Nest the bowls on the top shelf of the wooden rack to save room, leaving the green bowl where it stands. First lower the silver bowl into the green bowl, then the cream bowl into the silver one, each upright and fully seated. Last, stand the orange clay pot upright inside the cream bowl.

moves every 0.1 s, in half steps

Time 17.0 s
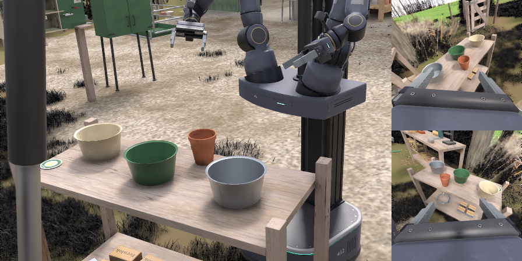C522 R484591689486548414402482506110e551516761 L564592592410540481491527596110e639515655

L500500500500500500460
L493508492499500498460
L481520482498498494460
L466536466495498488500
L453548451494496484460
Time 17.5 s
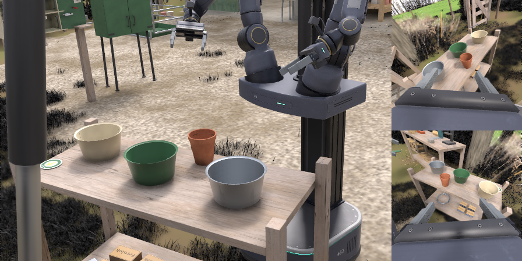C522 R484591689486548414402482506110e551516761 L559597587413544479492529595084e638515648

L445556442494496481460
L442560439494494481463
R501498502 L439562439493494480500
L439564439493494480500
L438562437493494480500
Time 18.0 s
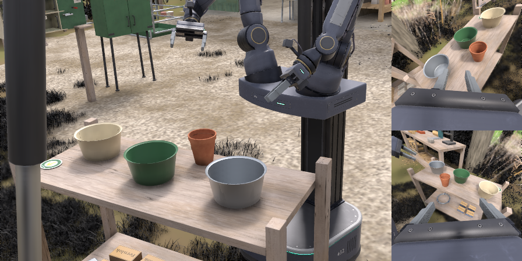C522 R484591689486548414402482506110e551516761 L543613571423557473494536593040e629518622

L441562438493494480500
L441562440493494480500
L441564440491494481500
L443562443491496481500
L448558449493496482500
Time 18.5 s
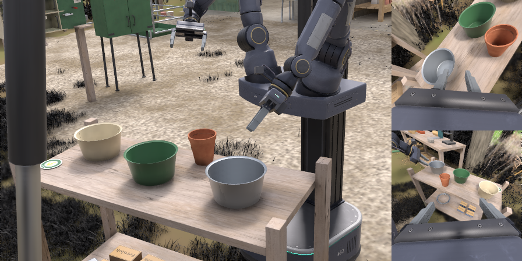C522 R483591689486548414402483506110e551516761 L527630557435568466497542591040e609528604

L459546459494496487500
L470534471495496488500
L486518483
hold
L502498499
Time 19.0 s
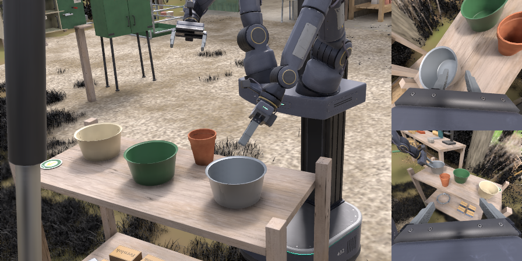C522 R484591689486548414402483506110e551516761 L522636551440571464498544590040e595532601

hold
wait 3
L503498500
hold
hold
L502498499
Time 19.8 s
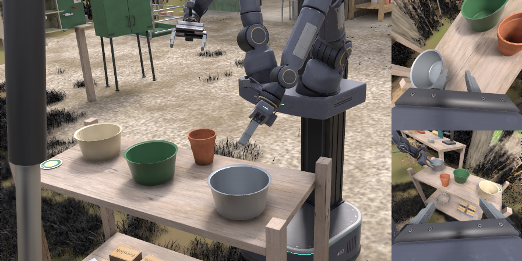C522 R484591689486548414402483506110e551516761 L522636551440571463498544590040e595532601

L502498477500498500500
L498500452500494500500
L488512428500492500500
L478526419500490500500
L471536433
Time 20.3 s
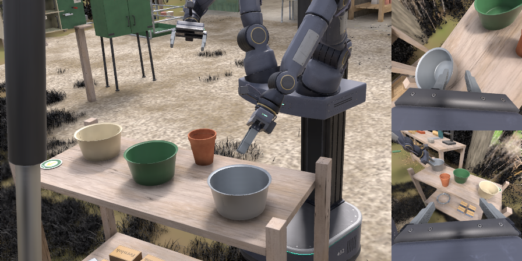C522 R484591689486548414402483506110e551516761 L519639538442571460493544589040e597540592

L470536462
L476530481
L482518489
L492508494
hold
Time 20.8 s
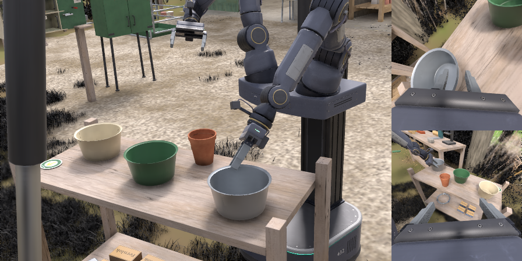C522 R484591689486548414402483506110e551516761 L513646532442571460493544589040e593548587

hold
hold
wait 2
L501498502498498501460
hold
hold
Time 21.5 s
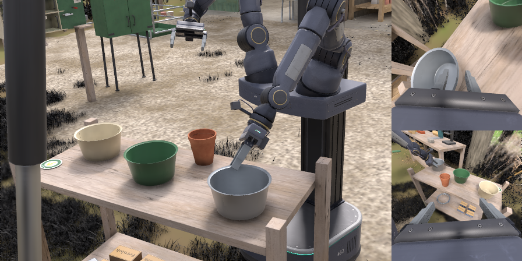C522 R484591689486548414402483506110e551516761 L513646532442571459492545589036e591547588

hold
hold
hold
hold
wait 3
L500476503
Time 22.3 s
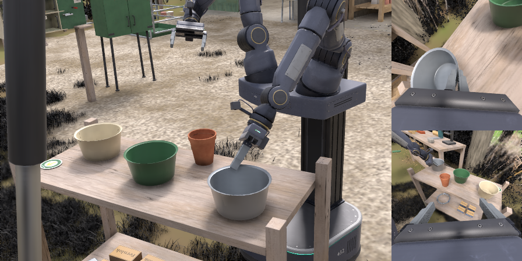C522 R484591689486548414402483506110e551516761 L514646532442571459491545589005e591547588

L497452505499502498500
L489422512
L480408520e534468515
L463404534498506501500e520466523
R501500502 L450414546498508501500
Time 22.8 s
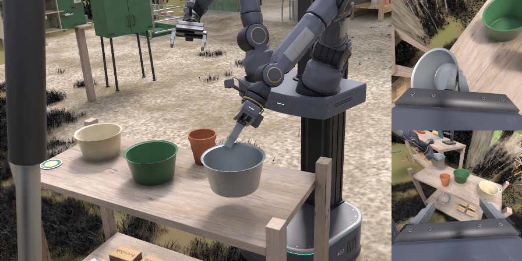C522 R484591689486548414402482506110e551516761 L510630535443571459493545589005e599541591

L436430561498510501500
L428448567498508501500
L424464571498508501500
L419474575498508501500
L419484578498510501500
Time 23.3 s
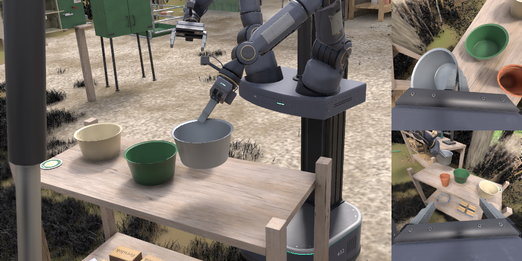C522 R484591689486548414402483506110e551516761 L493617551439571464499545589005e591536598

L419492578498510501500
L421496576498508501500
L419498578498508501500e435510532
L421498576498508501500e437514531
L424500574498508501500e438518530
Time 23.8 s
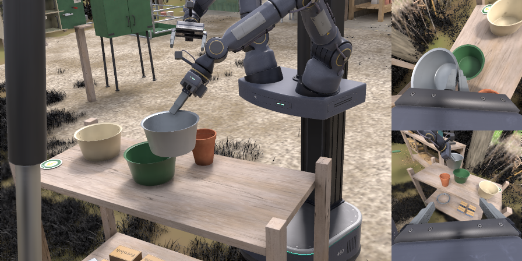C522 R483591689486548414402483506110e551516761 L470616573436571469506545589005e576538605

L425506573498508501500e440522528
L435512562498508501500e444524524
L453516546e456522519
L474516525498504501500e471516512
L491510511e485508507
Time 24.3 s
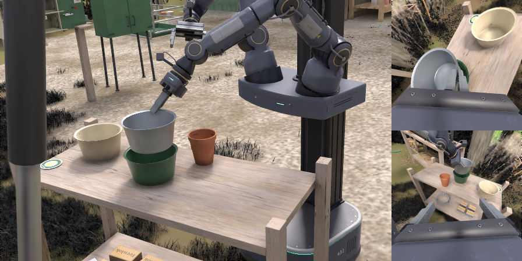C522 R483592689486548414402483506110e551516761 L455619587435570473511545589005e564544611

L500502503e494502502
Le498500501
hold
L503500500
L502516499
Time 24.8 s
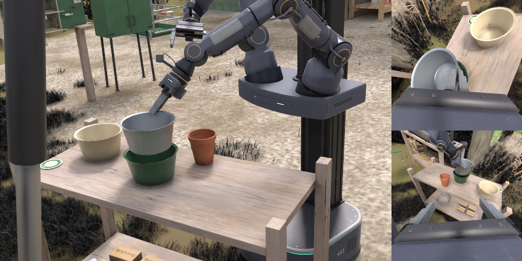C522 R483591689486548414402483506110e551516761 L455621587434570473512545588005e563544611

L503538497
L503556497
L504564499e469522513
L504556499e471520515
L504548499e473518515
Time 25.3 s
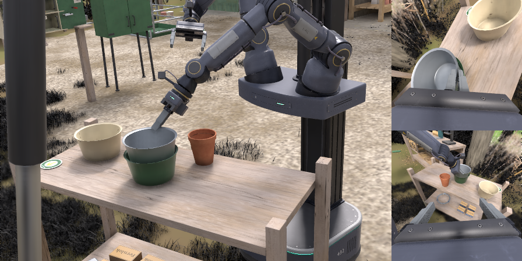C522 R483591689486548414402483506110e551516761 L455635587434570473512545589005e558548613

L503532500e481512514
L503522500e484510512
L503510500e491506508
Le495502504
hold
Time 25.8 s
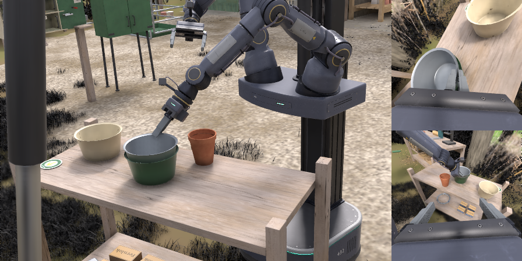C522 R483591689486548414402483506110e551516761 L455639587434570473512545588005e555550615

hold
L503498500501500502525
hold
hold
hold
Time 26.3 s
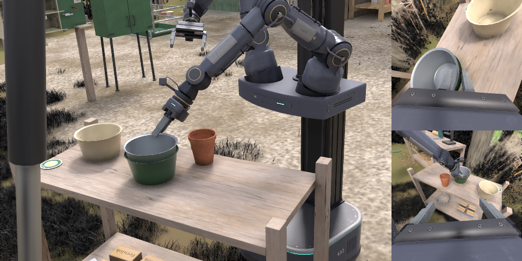C522 R483591689486548414402483506110e551516761 L455639587434570473512545589029e555550615

hold
hold
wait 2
R491508484504502502460 L514486504500500500540
R476518466505504503460 L526472509500500500540e516468518
R460530442510506505460 L544456515500498500540e528446529
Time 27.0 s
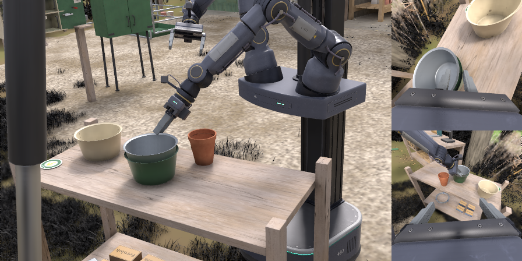C522 R481593686484550415402482507110e547516760 L457637587434570473512545589030e556547616

R447538429514510507500 L560448517500496500540e538436538
R442540421515510508460 L579446509500490500540e546430547
R441542419515510508460 L594454495500486500540e546434556
R440544415517512507470 L604464479500484500540e540440561
R439542418515512508500 L604480468502484499534e528456557
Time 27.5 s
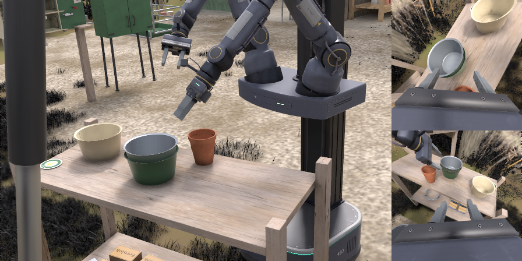C522 R467603668476558422404476511049e525518750 L475626588436570468505545589083e567530630

R439542418515512508500 L606486464502484499500e525466550
R441542419515510508500 L605488462499484498500e525474542
R439542418515510508500 L606488461499484498500e527478532
R439542418515512508500 L606490461500484500500e530480519
R439542418515512508500 L601488463500484500500e530480511
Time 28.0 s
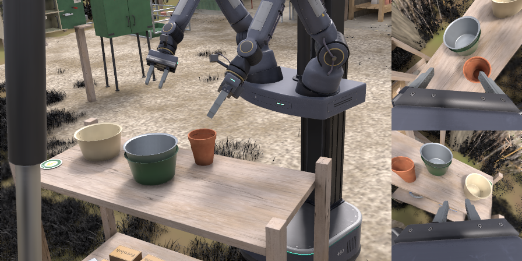C522 R451615647466567434407468516040e509524728 L501622578441570460493545589110e574523640

R438544419515512508500 L592488466500484500500e531482505
R436546423515512508500 L570492474500488500500e524488500
R437548425516510510500 L548496482500492500500
R441548429515510508500 L523496493
R447546435514510507500
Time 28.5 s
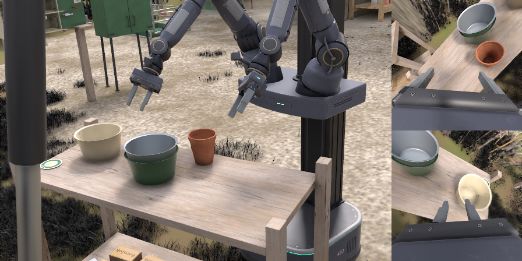C522 R435628627456573447411460520040e510537690 L519620571445570454483544588110e580520641

R461536455511508506500 L501498502499500498500
R475526474507504505500 L501500502
R487512491503502503500
hold
hold
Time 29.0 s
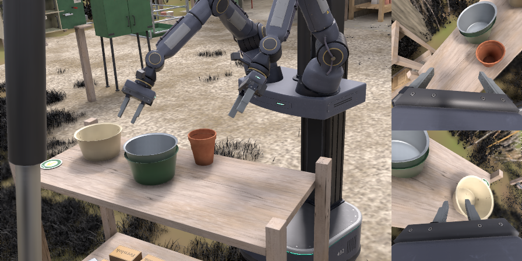C522 R427635618451574455413455521040e513547676 L519620571446570454484545588110e580520641

R501498502
hold
hold
R501498504
hold
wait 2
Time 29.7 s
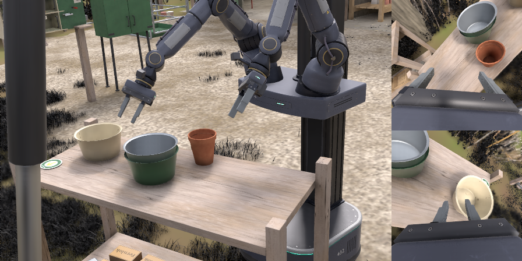C522 R427635619451574455413455521040e513547676 L519620571446570454484545588110e580520641

R489514491
R479532481
R472544477
R475540477
R481528482
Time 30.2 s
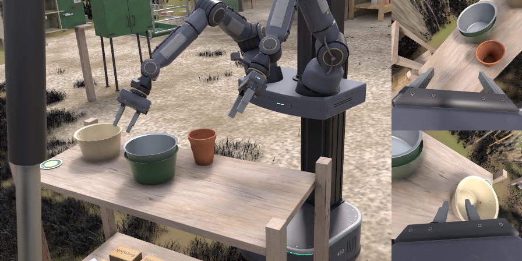C522 R422643614451575455413456521040e509557672 L519620571446570454484545588110e580520641

R490518488
R495508497
hold
hold
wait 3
R503496500
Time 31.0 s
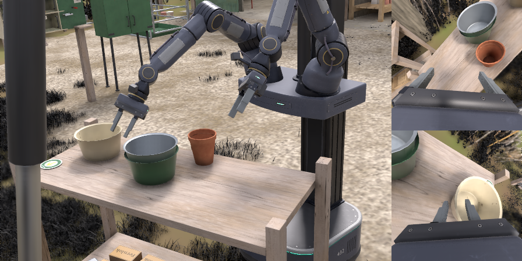C522 R420646613451574455413455521040e507560671 L519620571446570454484545588110e580520641

hold
hold
hold
R501498502500500500460
hold
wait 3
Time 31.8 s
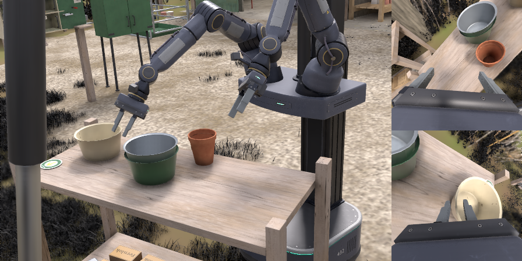C522 R420646612451574455413455521023e508560671 L519620571446570454484545588110e580520641

hold
hold
hold
hold
hold
R503478500
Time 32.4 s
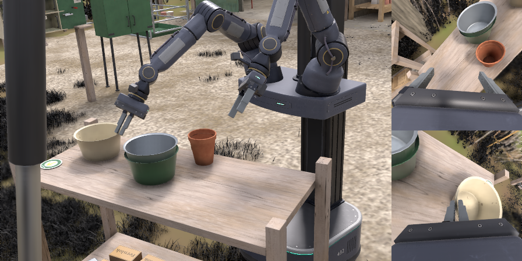C522 R420646612451574455413455521007e508560671 L519620571446570454484545588110e580520641

R504452499
R506420495501496502500
R513402491500490503500
R526396481500484503500
R537402473498478501500
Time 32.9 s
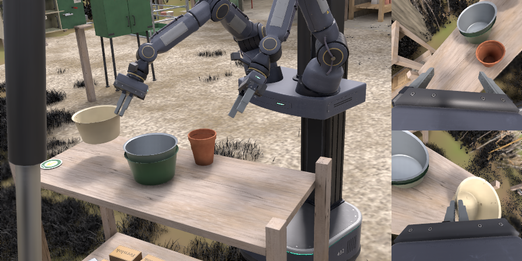C522 R424625609455575451411456514007e513551673 L519620571446570454484545588110e580520641

R554408461500474500500
R566424454500474500500
R579442442498474501500
R584464438498476501500
R591480434498474501500
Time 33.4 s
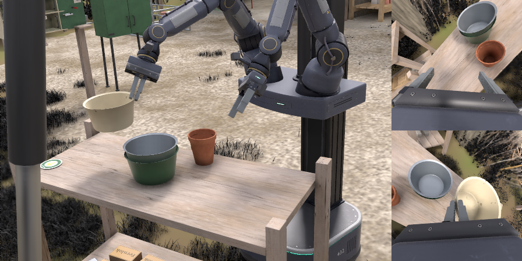C522 R442610595468575442410456493007e520543675 L519620571446570454484545588110e580520641

R593490433498474501500
R591498434498476501500e528506481
R594500435500476500500e529510478
R588506440500476500500e521514479
R579510445498478501500
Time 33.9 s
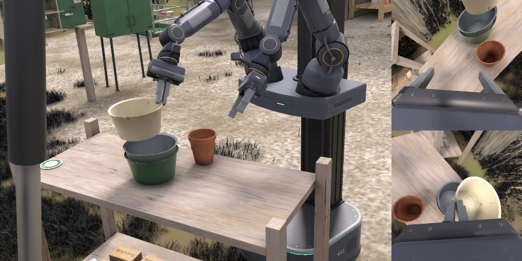C522 R465611578481575436414456474007e527544671 L519620571446570454483545588110e580520641

R555516463498484501500
R534518478498488501500
R513512494
R503502500
hold
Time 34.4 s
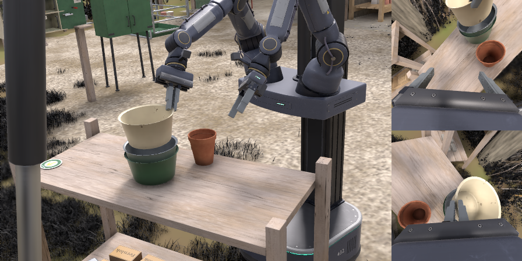C522 R471614573486574435416456468007e528546669 L519620571446570454484545588110e580520641

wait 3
R500498503
hold
hold
R501518504498500501500
R501540507497500503500
R501560507495500504500
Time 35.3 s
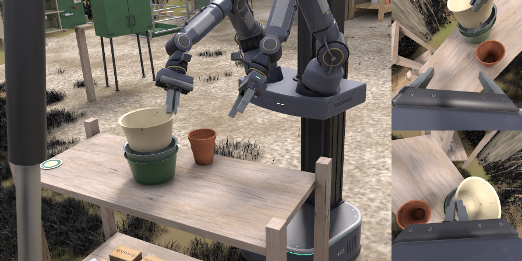C522 R471617574486574434416456468007e527547669 L520620571446570454484545588110e580520641

R501562504
R501558504
R500548503
R501534502
R500520503
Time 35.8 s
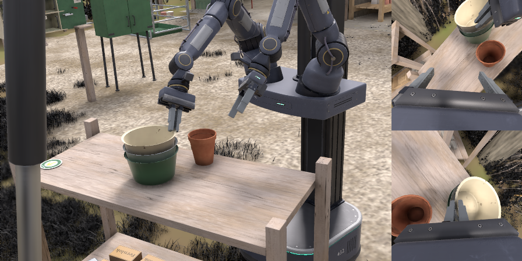C522 R471632574485573433417454469007e523551668 L519620571446570454484545588110e580520641

R500510503
R500504503
hold
hold
R500504503500500500523
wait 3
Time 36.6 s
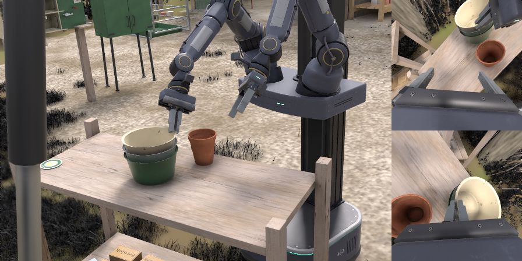C522 R471633574484572433417454469007e522552668 L520620571446570454484545588110e580520641

hold
R501500502
hold
hold
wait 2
R505484515500500500540 L495502512505496503500
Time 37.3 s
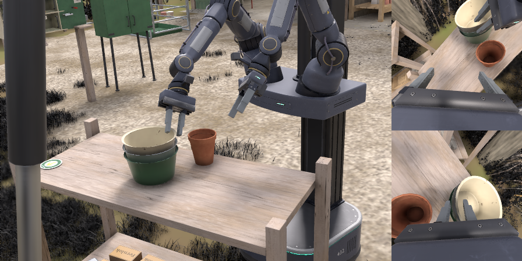C522 R471634574484573433417454469030e522552668 L519620571446570454484545588110e580520641

R508468530500500500540 L487506522510492505500
R509446553500502500540 L478512532517488507500
R508440570500506500540 L472516540522486510500
R501444589500510500540 L469518543525484513500
R492454604500514500540 L467518547525482513500
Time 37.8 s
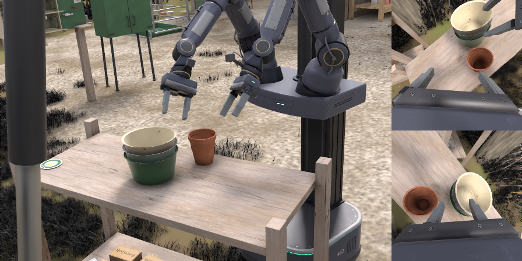C522 R473622588482572433416454472067e524537679 L514624579445573459471529591110e580520639

R482470614500516500540e503442571 L465518549526482512500
R476482616500516500529e495452573 L465518549526482512500
R473488613503514500500e486460576 L467518544525484513500
R475490606502512499500e485466574 L472516540522486510500
R483492581500510500500 L479512531517490507500
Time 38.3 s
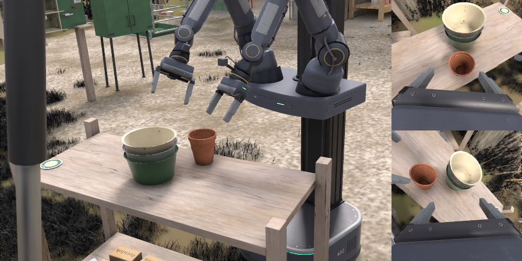C522 R467617616474573436413454483110e523524699 L505629590443575467456506589110e576522638

R487494559500508500500 L487508522511492506500
R495496528 L494504511505496503500
R498498510
hold
hold
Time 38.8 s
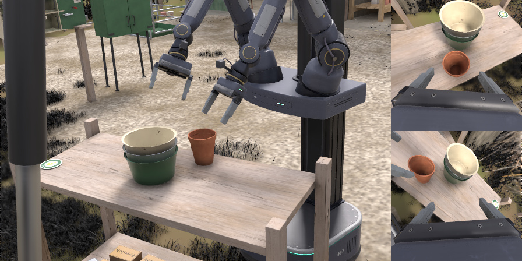C522 R465616624472573437412454486110e522522705 L503630593443576469452500588110e575523638

hold
hold
hold
R503500500
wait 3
L488516495
L475534487
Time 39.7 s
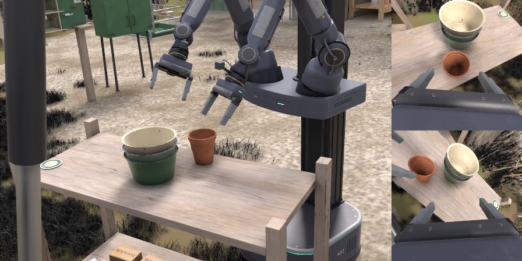C522 R466616623472573437412454486110e522522704 L502631592443576469452500588110e574523638

L465548480
L462550477
L463548479
L469542482
L478530487
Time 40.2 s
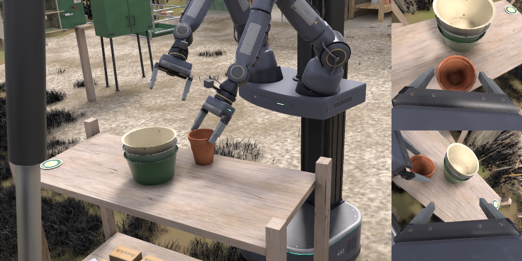C522 R465617623472573437412454486110e522522704 L492644587443576469452500588110e560534635

L487518491
L495508497
hold
L501498502
hold
R503498500 L501498502500498500468
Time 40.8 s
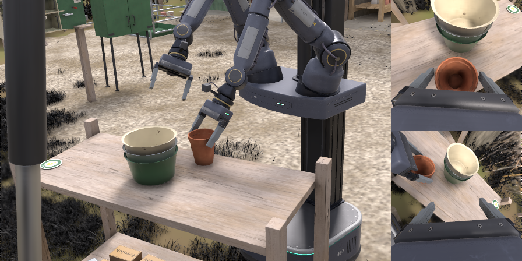C522 R466617623472573437412454486110e522522705 L491646586443576469452500588110e557537634

hold
L501500502
R501498502
hold
hold
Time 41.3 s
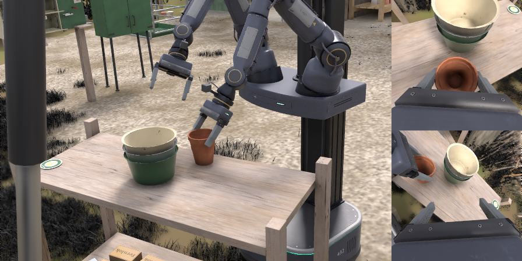C522 R466616623472573437412454486110e522522704 L490646586443576469452500588089e557537634

hold
hold
L503474500
L501448502
L499416498
L496400498500502503500
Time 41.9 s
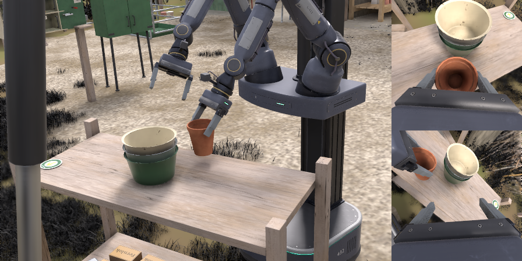C522 R466616623472573437412454486110e522522705 L490638586443576469452500587089e565531631

L488388495
L479388491e580476446
L466388485e557490453
L453402480500502500500e525506462
L434418470
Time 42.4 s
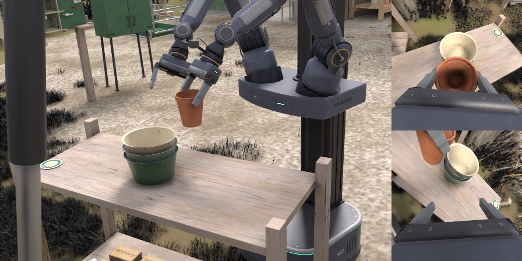C522 R466616623472573437412454486110e522522705 L483610582443576469452500588089e582526619

L419442462
L407470456
L400488454e425576459
L403502455e420586463
L415508457e425588472
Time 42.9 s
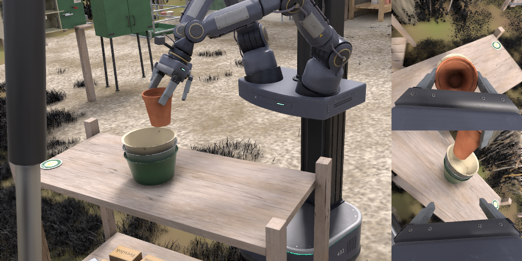C522 R466616623472573437412454486110e522522705 L458604570443576470453500588089e568541609

L438514471e443574480
L463518482
L486510493
L497502500
hold
hold
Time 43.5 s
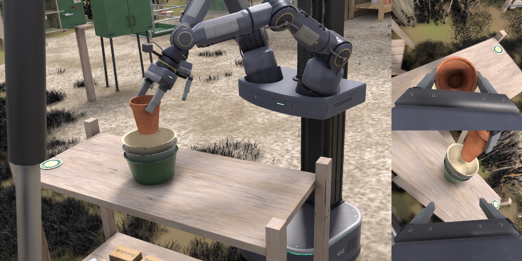C522 R466616623472573437412454486110e522522705 L450608567442576469453500588089e559552607

hold
hold
L501514502
L501536502
L501556502500502500500
L501562502
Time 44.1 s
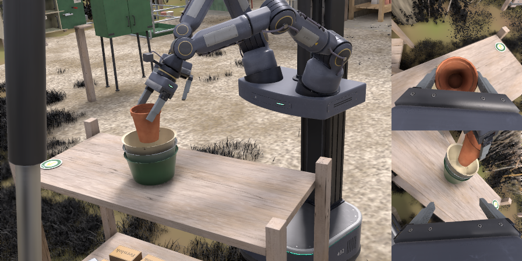C522 R466616623472573437412454486110e522522705 L450614567442576470453500588089e559554606

L503564500500500500500
L503566503
L501554502
L503542503
L503528500
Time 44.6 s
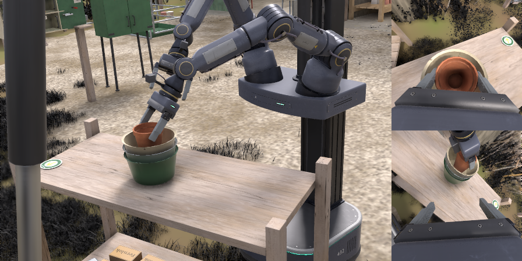C522 R466616623472573437412454486110e522522705 L450631567442576470453500588089e556560604

L503518500
hold
hold
L503498503
hold
L503498503500500500517
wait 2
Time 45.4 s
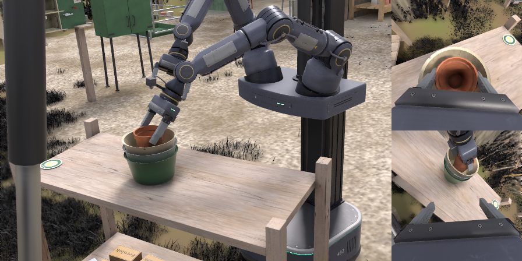C522 R466616623472573437412454486110e522522705 L450633567442576470453500588089e556561604

L501498502
hold
hold
hold
hold
L510486505500500500504
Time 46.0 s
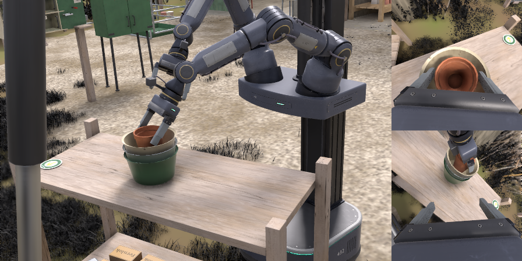C522 R466616623472573437412454486110e522522705 L450632567442576470453500588106e556561604

L519470510
L529452515e522454510
L535442520
L542428524
L549422529
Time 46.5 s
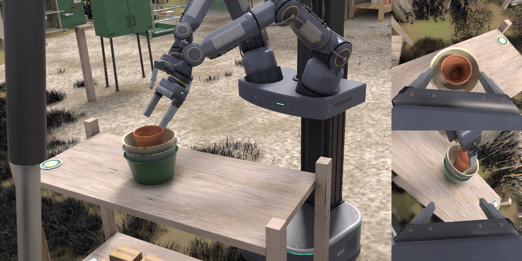C522 R466616623472573437412454486110e522522705 L459619571442576470453500588110e563548606

L555418529
L555420529
L550428528
L546436526
L535452520
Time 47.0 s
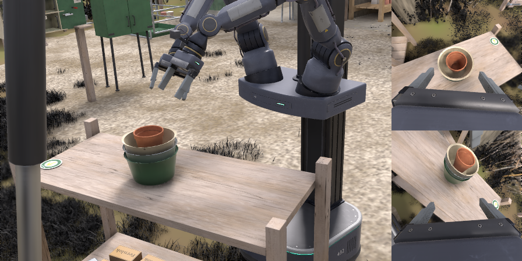C522 R466616623472573437412454486110e522522705 L471600578442576470453500588110e578533610

L525468513
L512484508
L505492503
hold
L501498502
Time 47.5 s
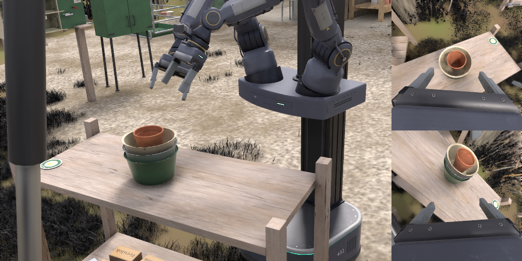C522 R466616623472573437412454486110e522522704 L473597579442576470453500588110e581530611

hold
hold
hold
hold
hold
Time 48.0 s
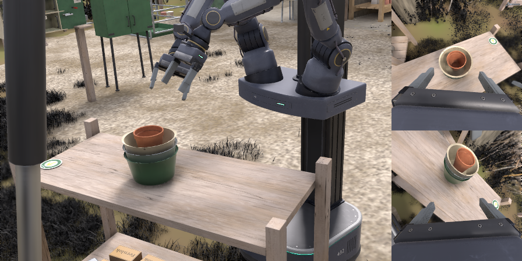C522 R466616623472573437412454486110e522522704 L473597579442576470453500588110e581530611

done
